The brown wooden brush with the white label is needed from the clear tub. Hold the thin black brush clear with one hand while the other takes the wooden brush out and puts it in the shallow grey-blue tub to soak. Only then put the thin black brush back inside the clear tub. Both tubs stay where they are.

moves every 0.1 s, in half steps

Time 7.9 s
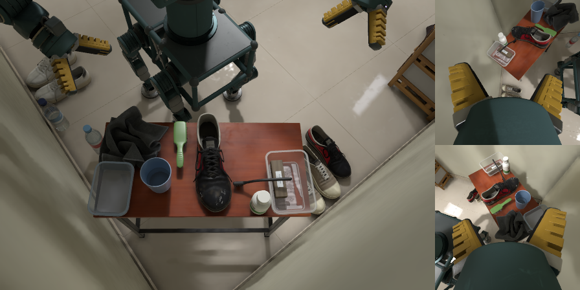C567 R434651359568563462455493411087e407537389 L572640376454565439445533577087e582543457

hold
R500506500 L500506500
R500520500e499520498 L500520500e500520500
R500536500e500536500 L500536500e500536500
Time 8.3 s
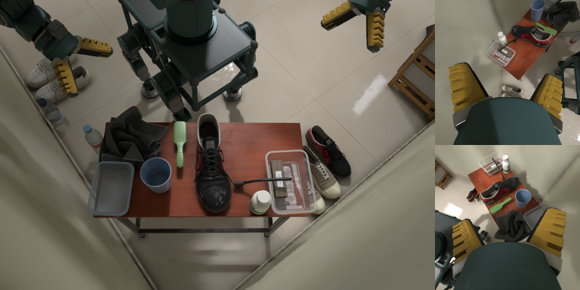C567 R434654359568563462456493411087e407539388 L572644376454565439445533577087e583544457

R500546500e500544500 L500546500e500546500
R500544500e500544500 L500544500e500544500
R500536500e503538505 L500538500e498540501
R500522500e502522507 L500522500e497524503
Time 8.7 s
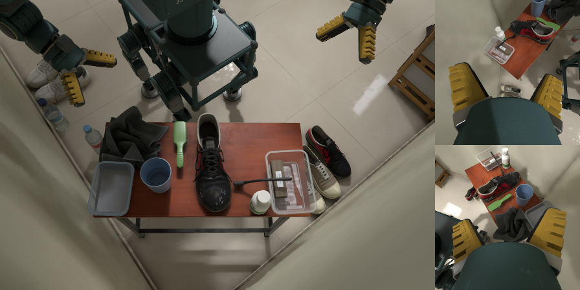C567 R434663359568563462455493411087e407548388 L572653376454565439445533577087e583554457

R500506500
hold
hold
hold
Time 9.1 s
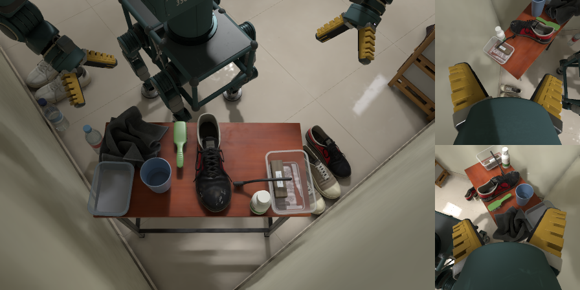C567 R434663359568563462455493411087e407549389 L572653376454565439445533577087e582555458

hold
R511500490508504502460 L497508489496504493460
R524500479516510502460 L492518475491506485460
R537500469524514504460 L489528462489508478460
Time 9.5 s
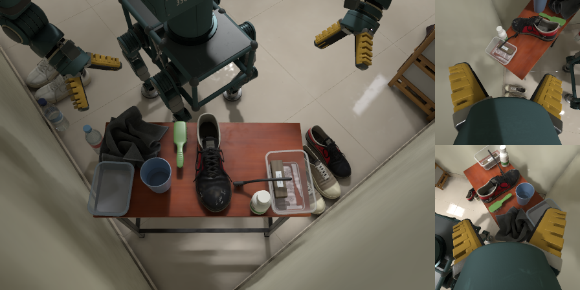C567 R438663356565567464451500413087e409548388 L571655373457566438450540577082e583557456

R543498464528516505500 L485532455486510474500
R545500462529520508500 L482534450485510471460
R547502465528522510466 L483536448485510469467
R548504469526522511500 L481538445487508470500
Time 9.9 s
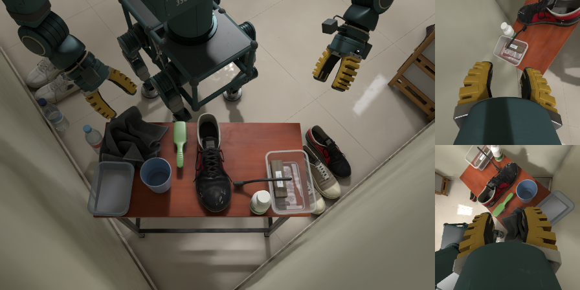C567 R448663349556577470438515423049e416545387 L567663361467567434467557575043e587566451

R547506471524522512500 L478540444490508468500
R551510470523524514500 L476542442492506467500e559626503
R553512473521524514500 L479540439495502465500e537622487
R554514475519526513500 L478542436499500467500e497586456
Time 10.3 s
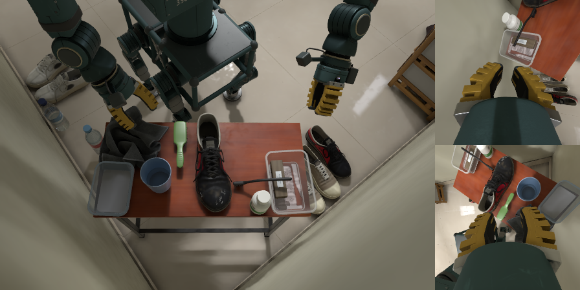C567 R459666342543587476424520438043e424545383 L562673348482571432486567573019e596589449

R554516477517528515500 L473546437504500468500e464546433
R558518478515530514500 L472550441513500468500e440522416
R561520481513530514500e562514471 L473550445518498472500e424510412
R553520489510524511500e589506478 L478538457518498478500e432504430
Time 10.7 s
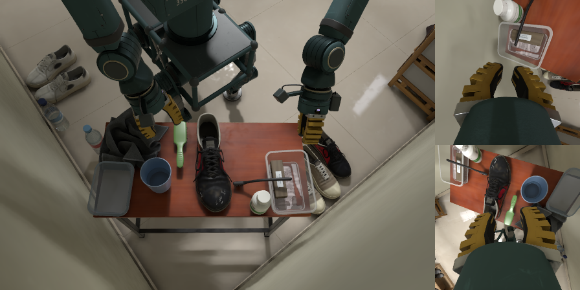C567 R472670338528593478411517459043e435547377 L556683336498580440500560580019e585596432

R543516493506520510500e598500489 L484528473516500486500e447504451
R539512494502518507500e588502495 L489522480515500491500
R536516495502516507500e578506496 L487524478517500492500
R536518495502516507500 L484530473522500489500
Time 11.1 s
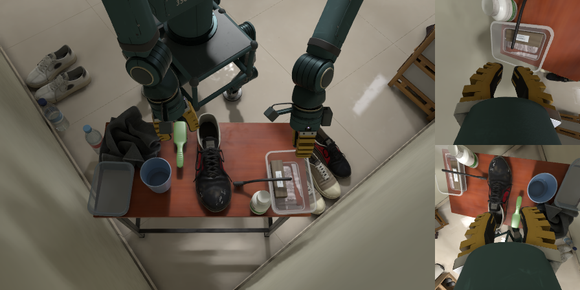C567 R480674337520595477405513471043e454548375 L554689331505587450505549587019e575598423

R538516496503516505500 L479536470528500489500
R526510496501512502500 L480532474525502490500
R507504498 L486524482519502493500
L492512490511500497500
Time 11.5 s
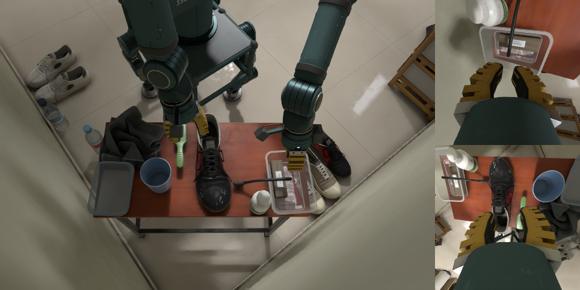C567 R485676336517596477403512478043e463550375 L550695326510594466508533594019e564608415

hold
hold
hold
L489518495497500497500
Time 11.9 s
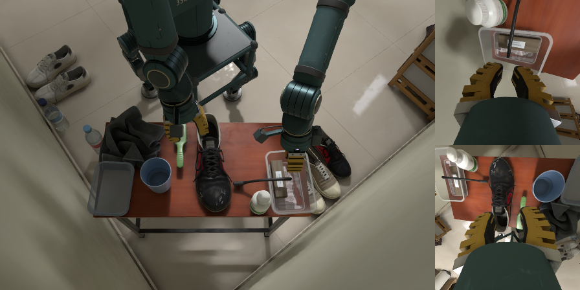C567 R485676336517596477403512478043e464550375 L550695326510594467508533594019e563610414

L478540490
L471554486497498495500
L474556483495498495500
L481550485
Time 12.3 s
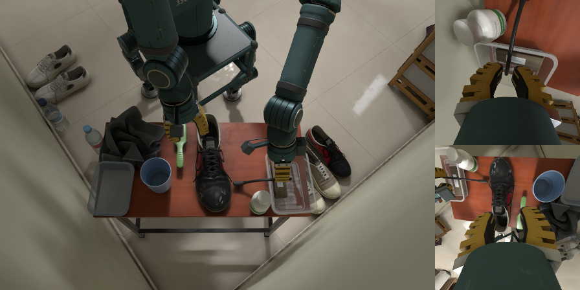C567 R485676336517596477403512478043e464550375 L544707322513592464508535593019e555618411

L495540486
L499536487498500499500
L501530488
L502516492
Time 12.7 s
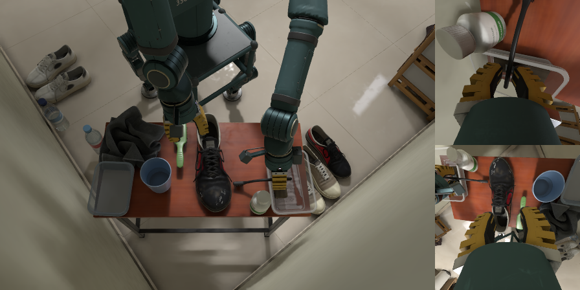C567 R485676336517596477403512478043e463550375 L544714320514592464508536593019e549627410

hold
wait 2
L500500500500500500481
hold
hold
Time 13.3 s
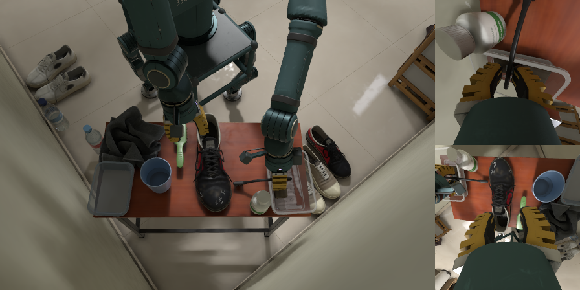C567 R485676336517596477403512478043e463550375 L544714320514592463508536593018e549628410

hold
hold
L502502501
hold
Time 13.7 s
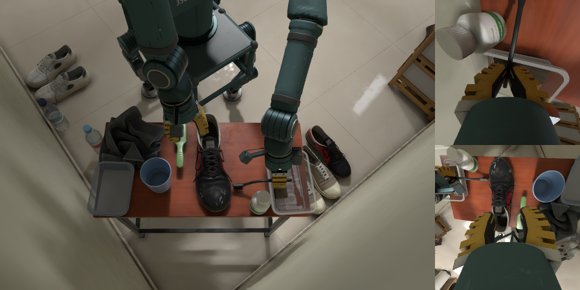C567 R485676336517596477403512478043e463550375 L544714320514592463508536593003e549628410

hold
L507476506
L514448510500498500500
L523430516499494502500
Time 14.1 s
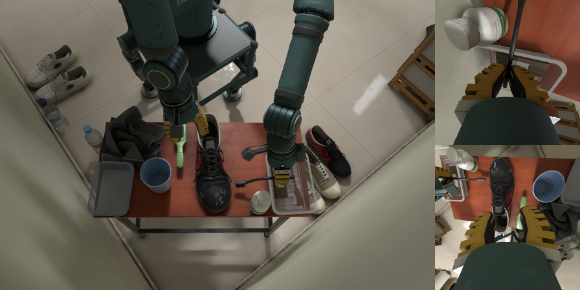C567 R485676336517596477403512478043e463550375 L545709321514592463507536593003e553622411

L529432524499488504500
L538448529495478509500
L539466531494468513500
L537478531494466513500
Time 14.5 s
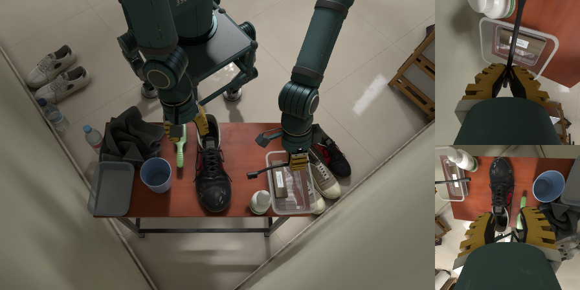C567 R485676336517596477403512478043e463550375 L553697327514592463490539592003e564608415

L538482529494466513500
L538484529494464513500
R504502499 L534486528496464515500
R526512496501500490500 L532488527496466515500
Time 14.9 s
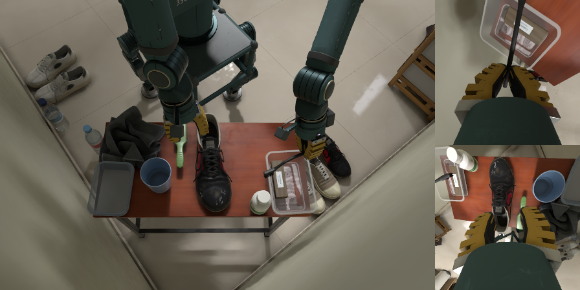C567 R485676336517596477403512478043e464550375 L561693333515592463462540583003e571602420

R553524494503500480500 L532490527494466513500
R575534489505502474500 L530494527496466514500
R593538483505504472500 L528494526496464514500
R602540484509506475500 L530496527496464514500
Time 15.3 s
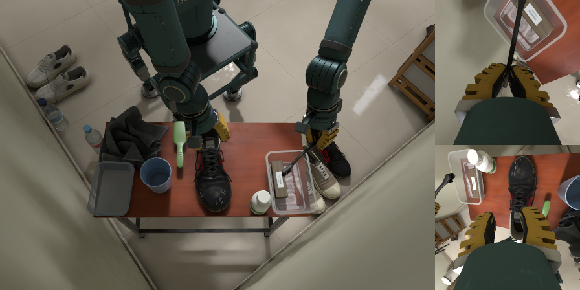C567 R500683334533592479406529480043e464559368 L568692339515592463438538569003e576598424

R602540482510506478500 L529498524496466515500
R601540479512508485500 L526500526496466515500
R603538478515510491500 L527498524496464514500
R602536475515514498500 L525500523498464514500
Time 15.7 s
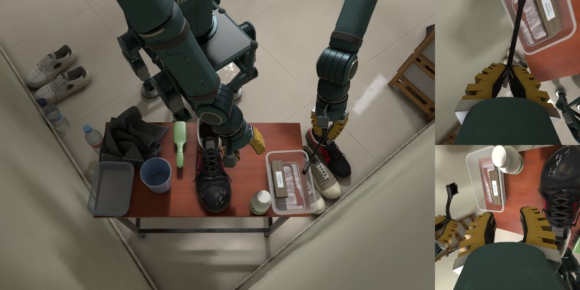C567 R523691330542590486409541489043e462576358 L574691345515592464418532548003e581595428

R602536473517516505500 L525502523498464514500
R602534475518518509500 L523504523498466514500
R595536476518518511500 L521504524498466516500
R573546482513514512500 L521506522496466514500
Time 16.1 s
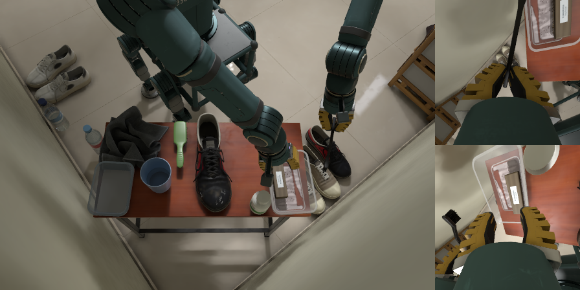C567 R545699324535593493407536506043e471597354 L579692350513593467405522524003e584595432

R551556489510510509500 L521506522496466514500
R526558495505506503500 L516504517499472512500
R509552498 L511502513500480508500
R500530500 L506502508501488504500
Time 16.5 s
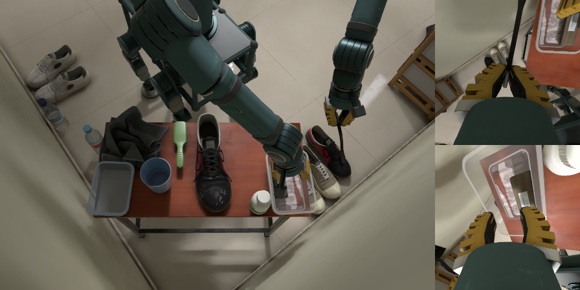C567 R552711323531595497406531512043e479612355 L582693354512594468401514503003e587594434

R498508499 L501502502
R498500499
hold
R500502500
R501508498
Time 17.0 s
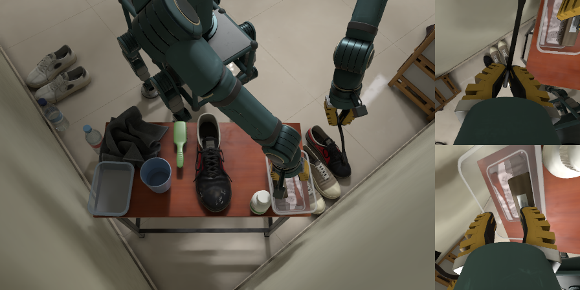C567 R552713322531595496406532512043e479612355 L583693354512594469401513501003e587594435

R501516498500502500500
R499518498
R500512500
R500506500
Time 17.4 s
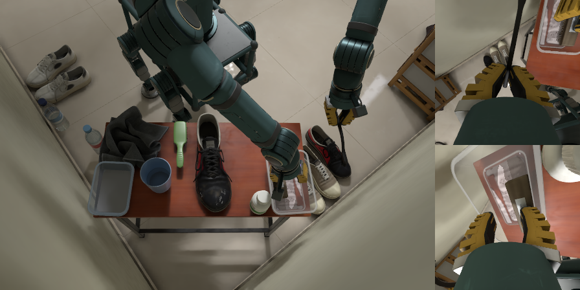C567 R552716322531595496406532513043e480615356 L582693354512594469401513501003e587594435

R500504500
R504504499
R508504500
R514504502
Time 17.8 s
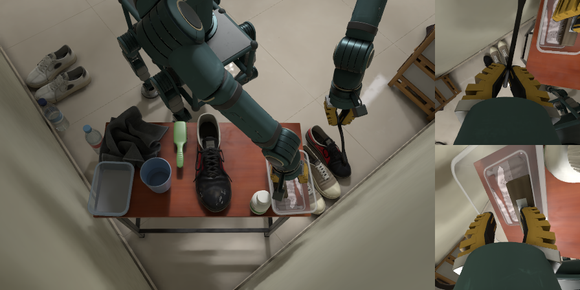C567 R552716322531595496406531513043e480616356 L582693354512594469401513501003e587594435

R520504503
R522504504
R522504502
R520504501
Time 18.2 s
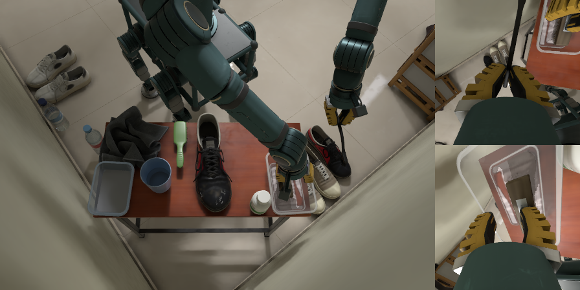C567 R557716322531595496406531513043e483618357 L582693354512594469401513501003e587594435

R516504502
R510504503
hold
hold
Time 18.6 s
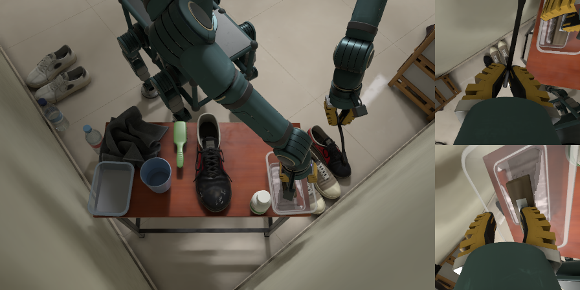C567 R558716322531595496406531513043e485619358 L582693354512594469401513501003e587594435

R499490502495498503500
R496478501492496508500
R492480500486494515500
R485496500482492520500
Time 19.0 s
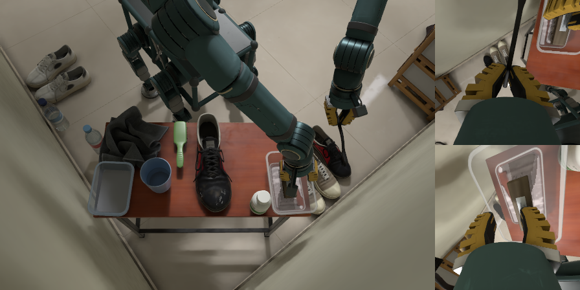C567 R557713322525596490404526508043e488613359 L582693354512594469401513501003e587594435

R485504502479490523500
R484506500479492523500
R485506500482492520500
R488512499485494517500
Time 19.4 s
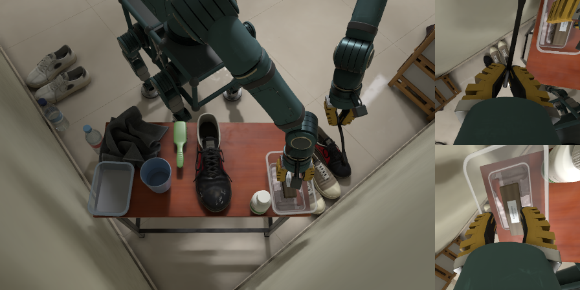C567 R554714322510597478401510499043e496608363 L582693354512594469401513501003e587594435

R494522500491496510500
R498526499
R500528500
R500526500
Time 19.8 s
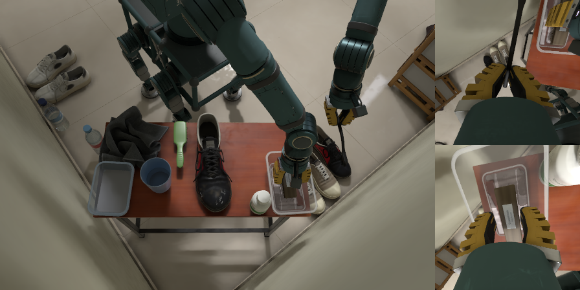C567 R553719322506596474400506497043e499612365 L582693354512594469401513501003e587594435

R499516502
hold
hold
R500500500500500500460
R500500500500500500460
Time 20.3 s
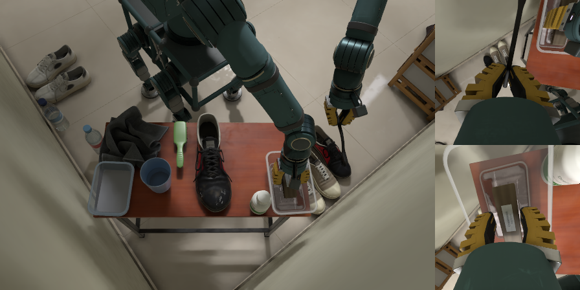C567 R553721322506596474400506497043e499614365 L583693354512594469401513501003e587594435

R500500500500500500460
hold
R500500500500500500467
hold
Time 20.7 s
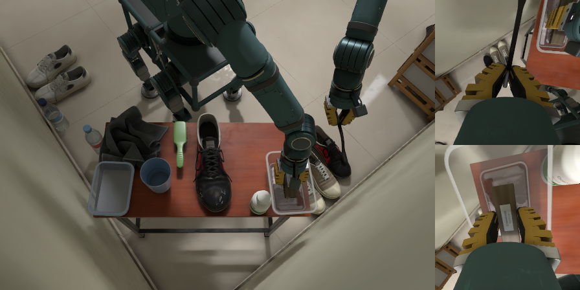C567 R553721323506596474400506497031e499614365 L582693354512594469401513501003e587594435

hold
hold
hold
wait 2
R500474500
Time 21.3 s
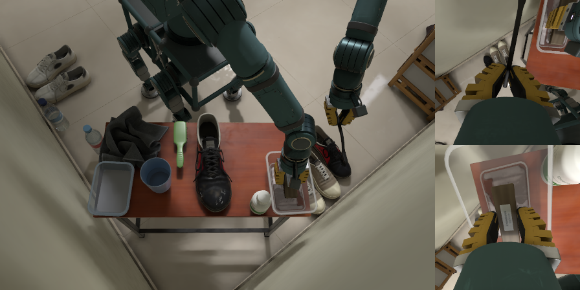C567 R553721323506596474400506497031e499613365 L582693354512594469401513501003e587594435

R502442501
R502416499
R499408502 L500500500498500499500
R491404502500502500500
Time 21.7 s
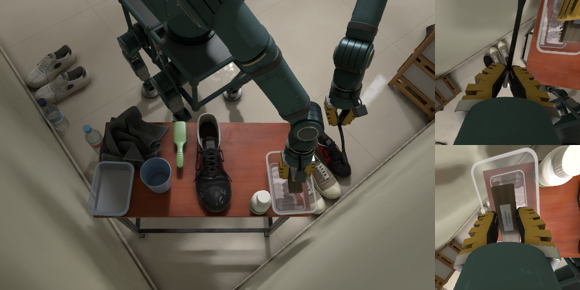C567 R553705323507596474400506497031e496599364 L583693354512594468401513501003e587594435

R477406502499506498500e476408506
R445432504498514493500
R415456507498520491500
R397474506499520489500
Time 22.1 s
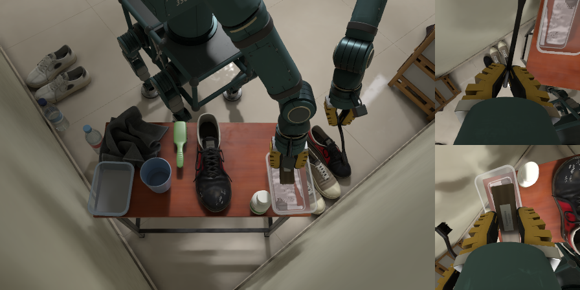C567 R544690323508596472401510504031e489579366 L583693354512594468401513501003e587594435

R396484503498518491500
R394490503500516494500
R394492501500514494500
R397494499501510496500 L500498500
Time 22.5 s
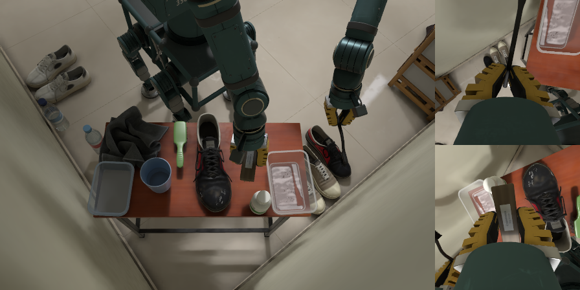C567 R518686324511594469403517518031e483567369 L583693354512594468401513501003e587594435

R399498498501508498500e518474525
R404502497502506501500e556488538 L500500500
R418500499501504502500
R415500494
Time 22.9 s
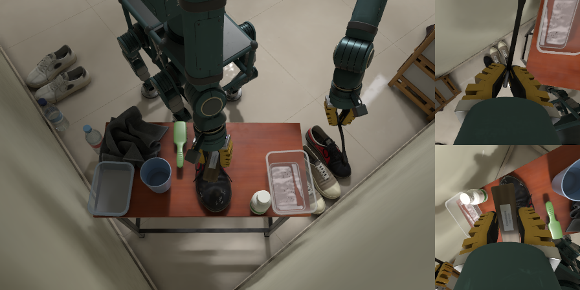C567 R498686324510595470404518523031e490564375 L583693354512594468401513501003e587594435

R407502490501500502500
R395506491503500503500
R395508491503498505500
R393508488503496505500e462512473
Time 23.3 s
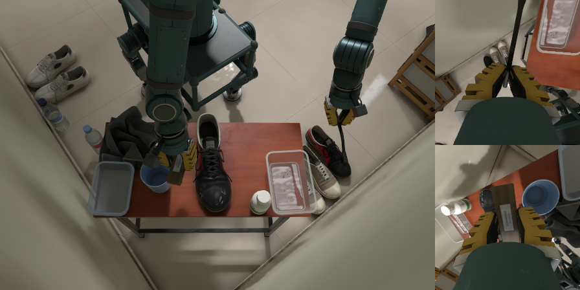C567 R476687322508595471404515523031e484565371 L583693354512594468401513501003e587594435

R392508486504494507500
R392510486504492507500 L500500500
R394512484504492507500
R396514485504490509500e464530472
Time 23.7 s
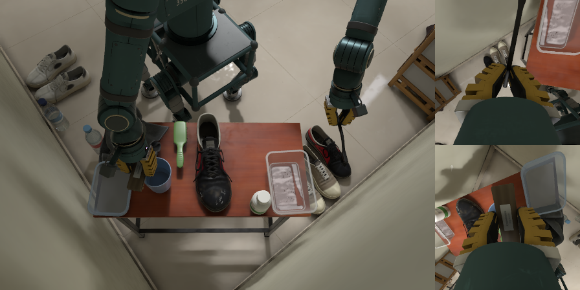C567 R452689319505597475402510518031e474568364 L583693354512594468401513501003e587594435

R399518483503490511500e468536473
R410528487504490509500e466542472
R432552490502494507500e469556469
R462568494501496504500e479566470
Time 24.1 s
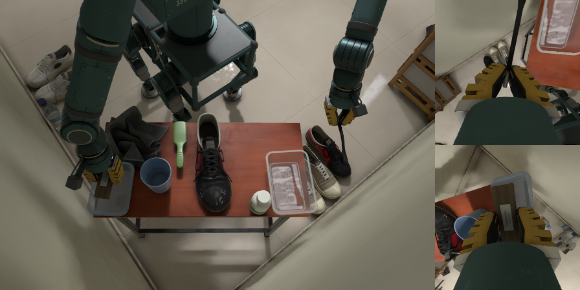C567 R433696316500597477401503512031e467578358 L583693354513594468401514501003e587594435

R486568496
R498552499
R502526501
R500506500
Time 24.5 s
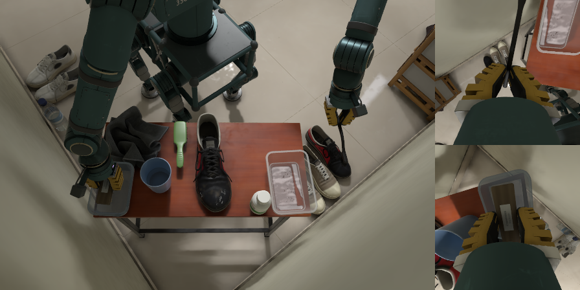C567 R431708315499597478401502511031e465588355 L583693354513594468401513501003e587594435

hold
hold
R502520501501498498500
R501542502501496496500
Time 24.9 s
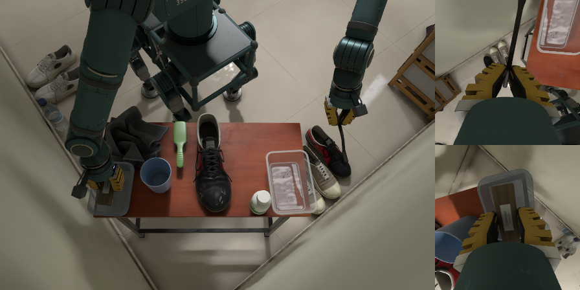C567 R431711315500598478400503510031e464589354 L583693354512594468401513501003e587594435

R499548502501496498500
R500538500
R502532501
R500526500500500500500
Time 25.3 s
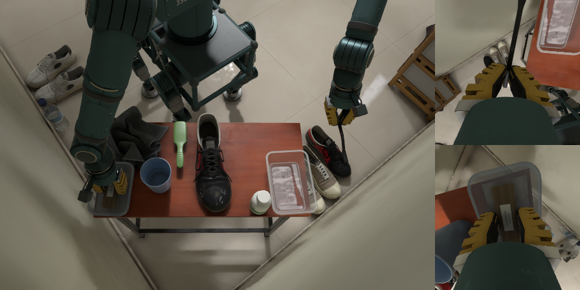C567 R431718316501598478400503508031e463597352 L583693354512594468401513501003e587594435

R499516502
hold
R500502500
hold
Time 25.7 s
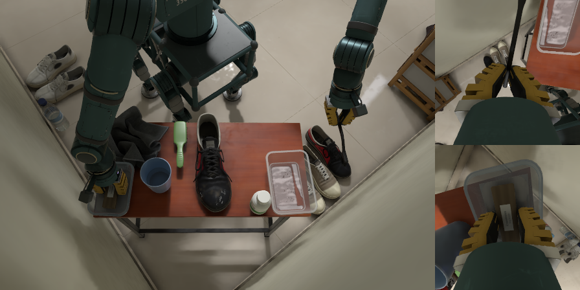C567 R431720316501597478400503508031e462599352 L583693354512594468401513501003e587594435

R500502500502500501510
R502502501502500501509
hold
hold
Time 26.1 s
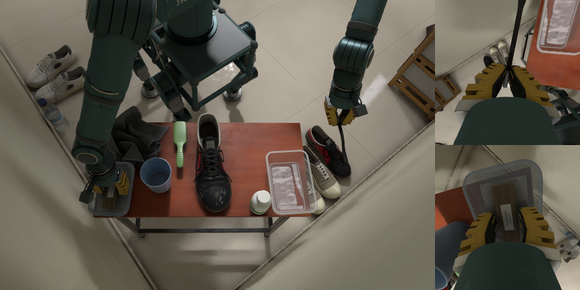C567 R431720316501598478400503508038e463599352 L583693354512594468401513501003e587594435

R500500500
hold
hold
hold
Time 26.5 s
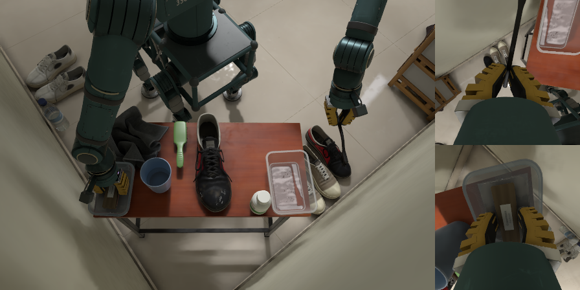C567 R431720316501598478400503508036e463599352 L583693354512594468401513501003e587594435

hold
R500474500e507480504 L481504485501492502500
R499448502e510456509 L458510470503482505500
R500430506498500499500e509434515 L440516459506474508500
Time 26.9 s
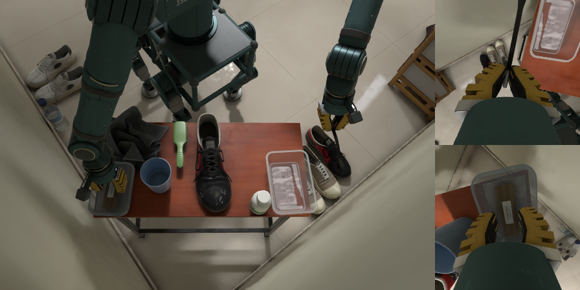C567 R431713316501598478400503508036e464594353 L577695350513595471401511492003e584596431

R500422515498500501500e505422520 L434516453508470510500
R502420532495500503500e510418525 L432516453509470513500
R507424545493500504500e518422532 L435518456509470513500
R507440543493500504500e521438530 L439518459510470515500
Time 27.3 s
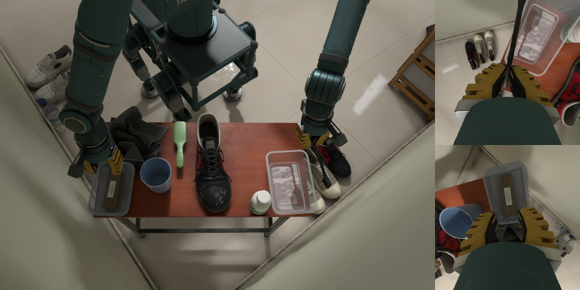C567 R432696323499596473400501508036e466577358 L562698340509598481405503470003e573605421

R505458535495502503500e519458524 L440518459512470516500
R501478519 L442520462513472514500
L447528467513474514500
L464546478510482511500
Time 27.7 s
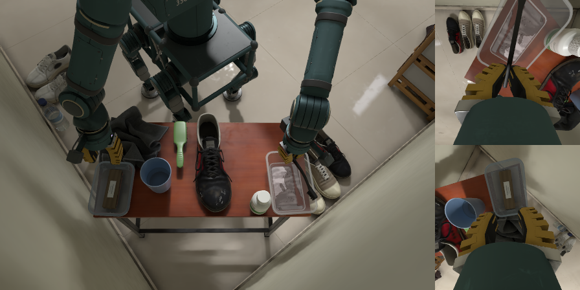C567 R432692327498596472400500509036e469571362 L550704332501600492413496451003e559618413

L482562489505492505500
L495556497502496501500
L499542498
L501534498
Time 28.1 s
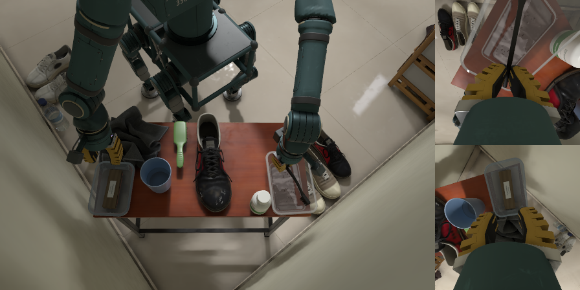C567 R432692327498596472400500509036e469571362 L549715331500600494414496448003e550630411

L500528500
L500516500
hold
hold
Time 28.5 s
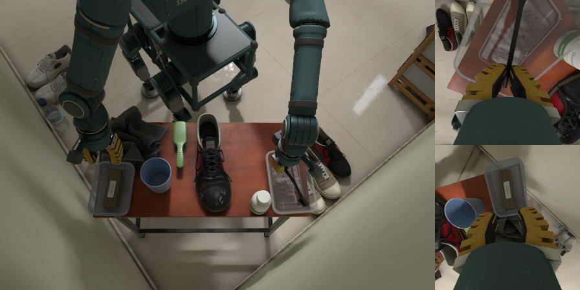C567 R432692327498596472400500509036e469571362 L549718331500600493414496448003e547634411

hold
L502500501500500500510
L502500501500500500508
L500500500
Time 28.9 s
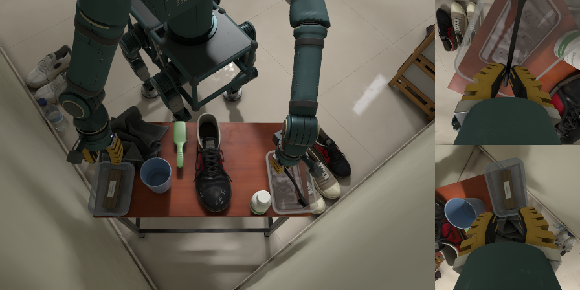C567 R432692327498596472400500509036e469571362 L549718331500600493414496448018e547634411

hold
hold
hold
hold
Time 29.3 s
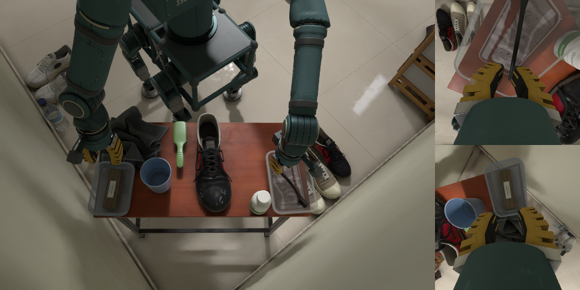C567 R432692327498596472400500509036e469571362 L549718331500600493414496448016e547634411

hold
L500474500
L500446500
L501426504496500501500
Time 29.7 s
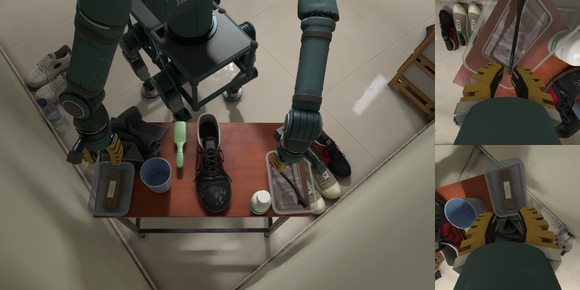C567 R432692327498596472400500509036e469571362 L549711331500600493414496449016e552628411

L498422514492500500500
L498424524486500496500
L495438536481500495500
L494446540478500496500e544398530
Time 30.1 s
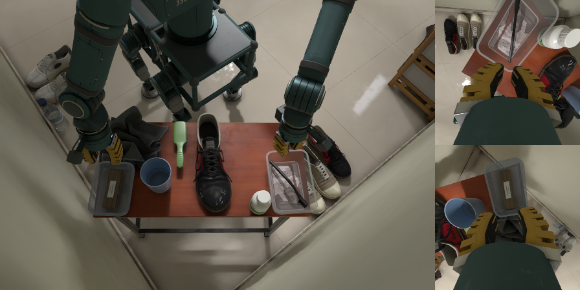C567 R432692327498596472400500509036e469571362 L548695337503598480414492449016e565607416

L494454538480500497500
L493468527486500498500
L496486514494500500500
hold
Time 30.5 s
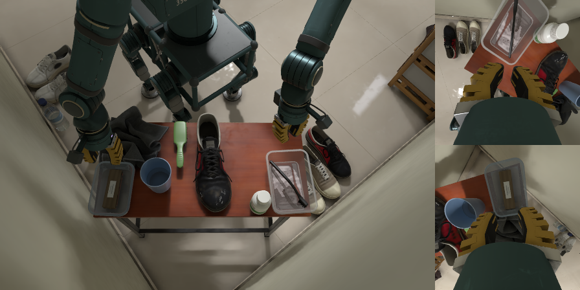C567 R432692327498596472400500509036e469571362 L547690342504596472414489450016e569593420

L500500500
hold
hold
hold
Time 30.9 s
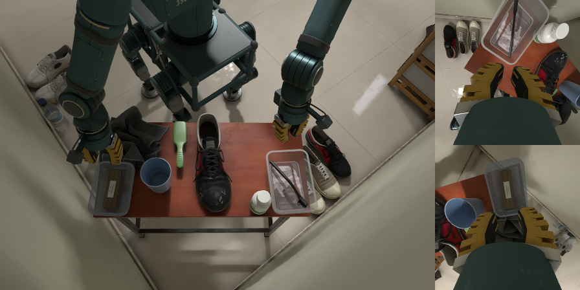C567 R432692327498596472400500509036e469571362 L547690342504596472414489450016e569593420

hold
hold
hold
hold
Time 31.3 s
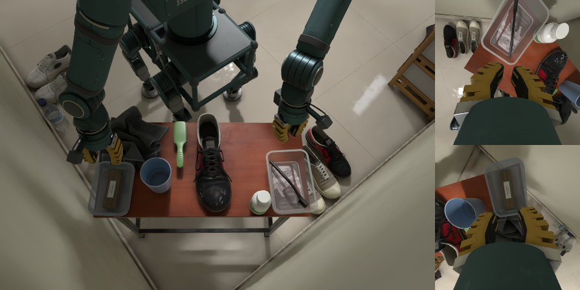C567 R432692327498596472400500509036e469571362 L547690342504596472414489450016e569593420

hold
hold
hold
hold
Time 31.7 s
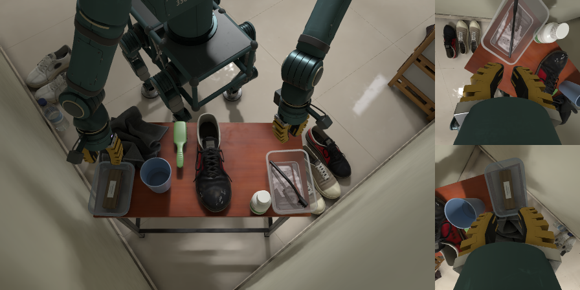C567 R432692327498596472400500509036e469571362 L547690342504596472414489450016e569593420

hold
hold
hold
hold
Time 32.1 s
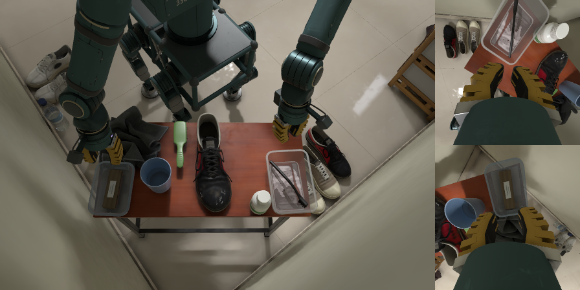C567 R432692327498596472400500509036e469571362 L547690342504596472414489450016e569593420

done
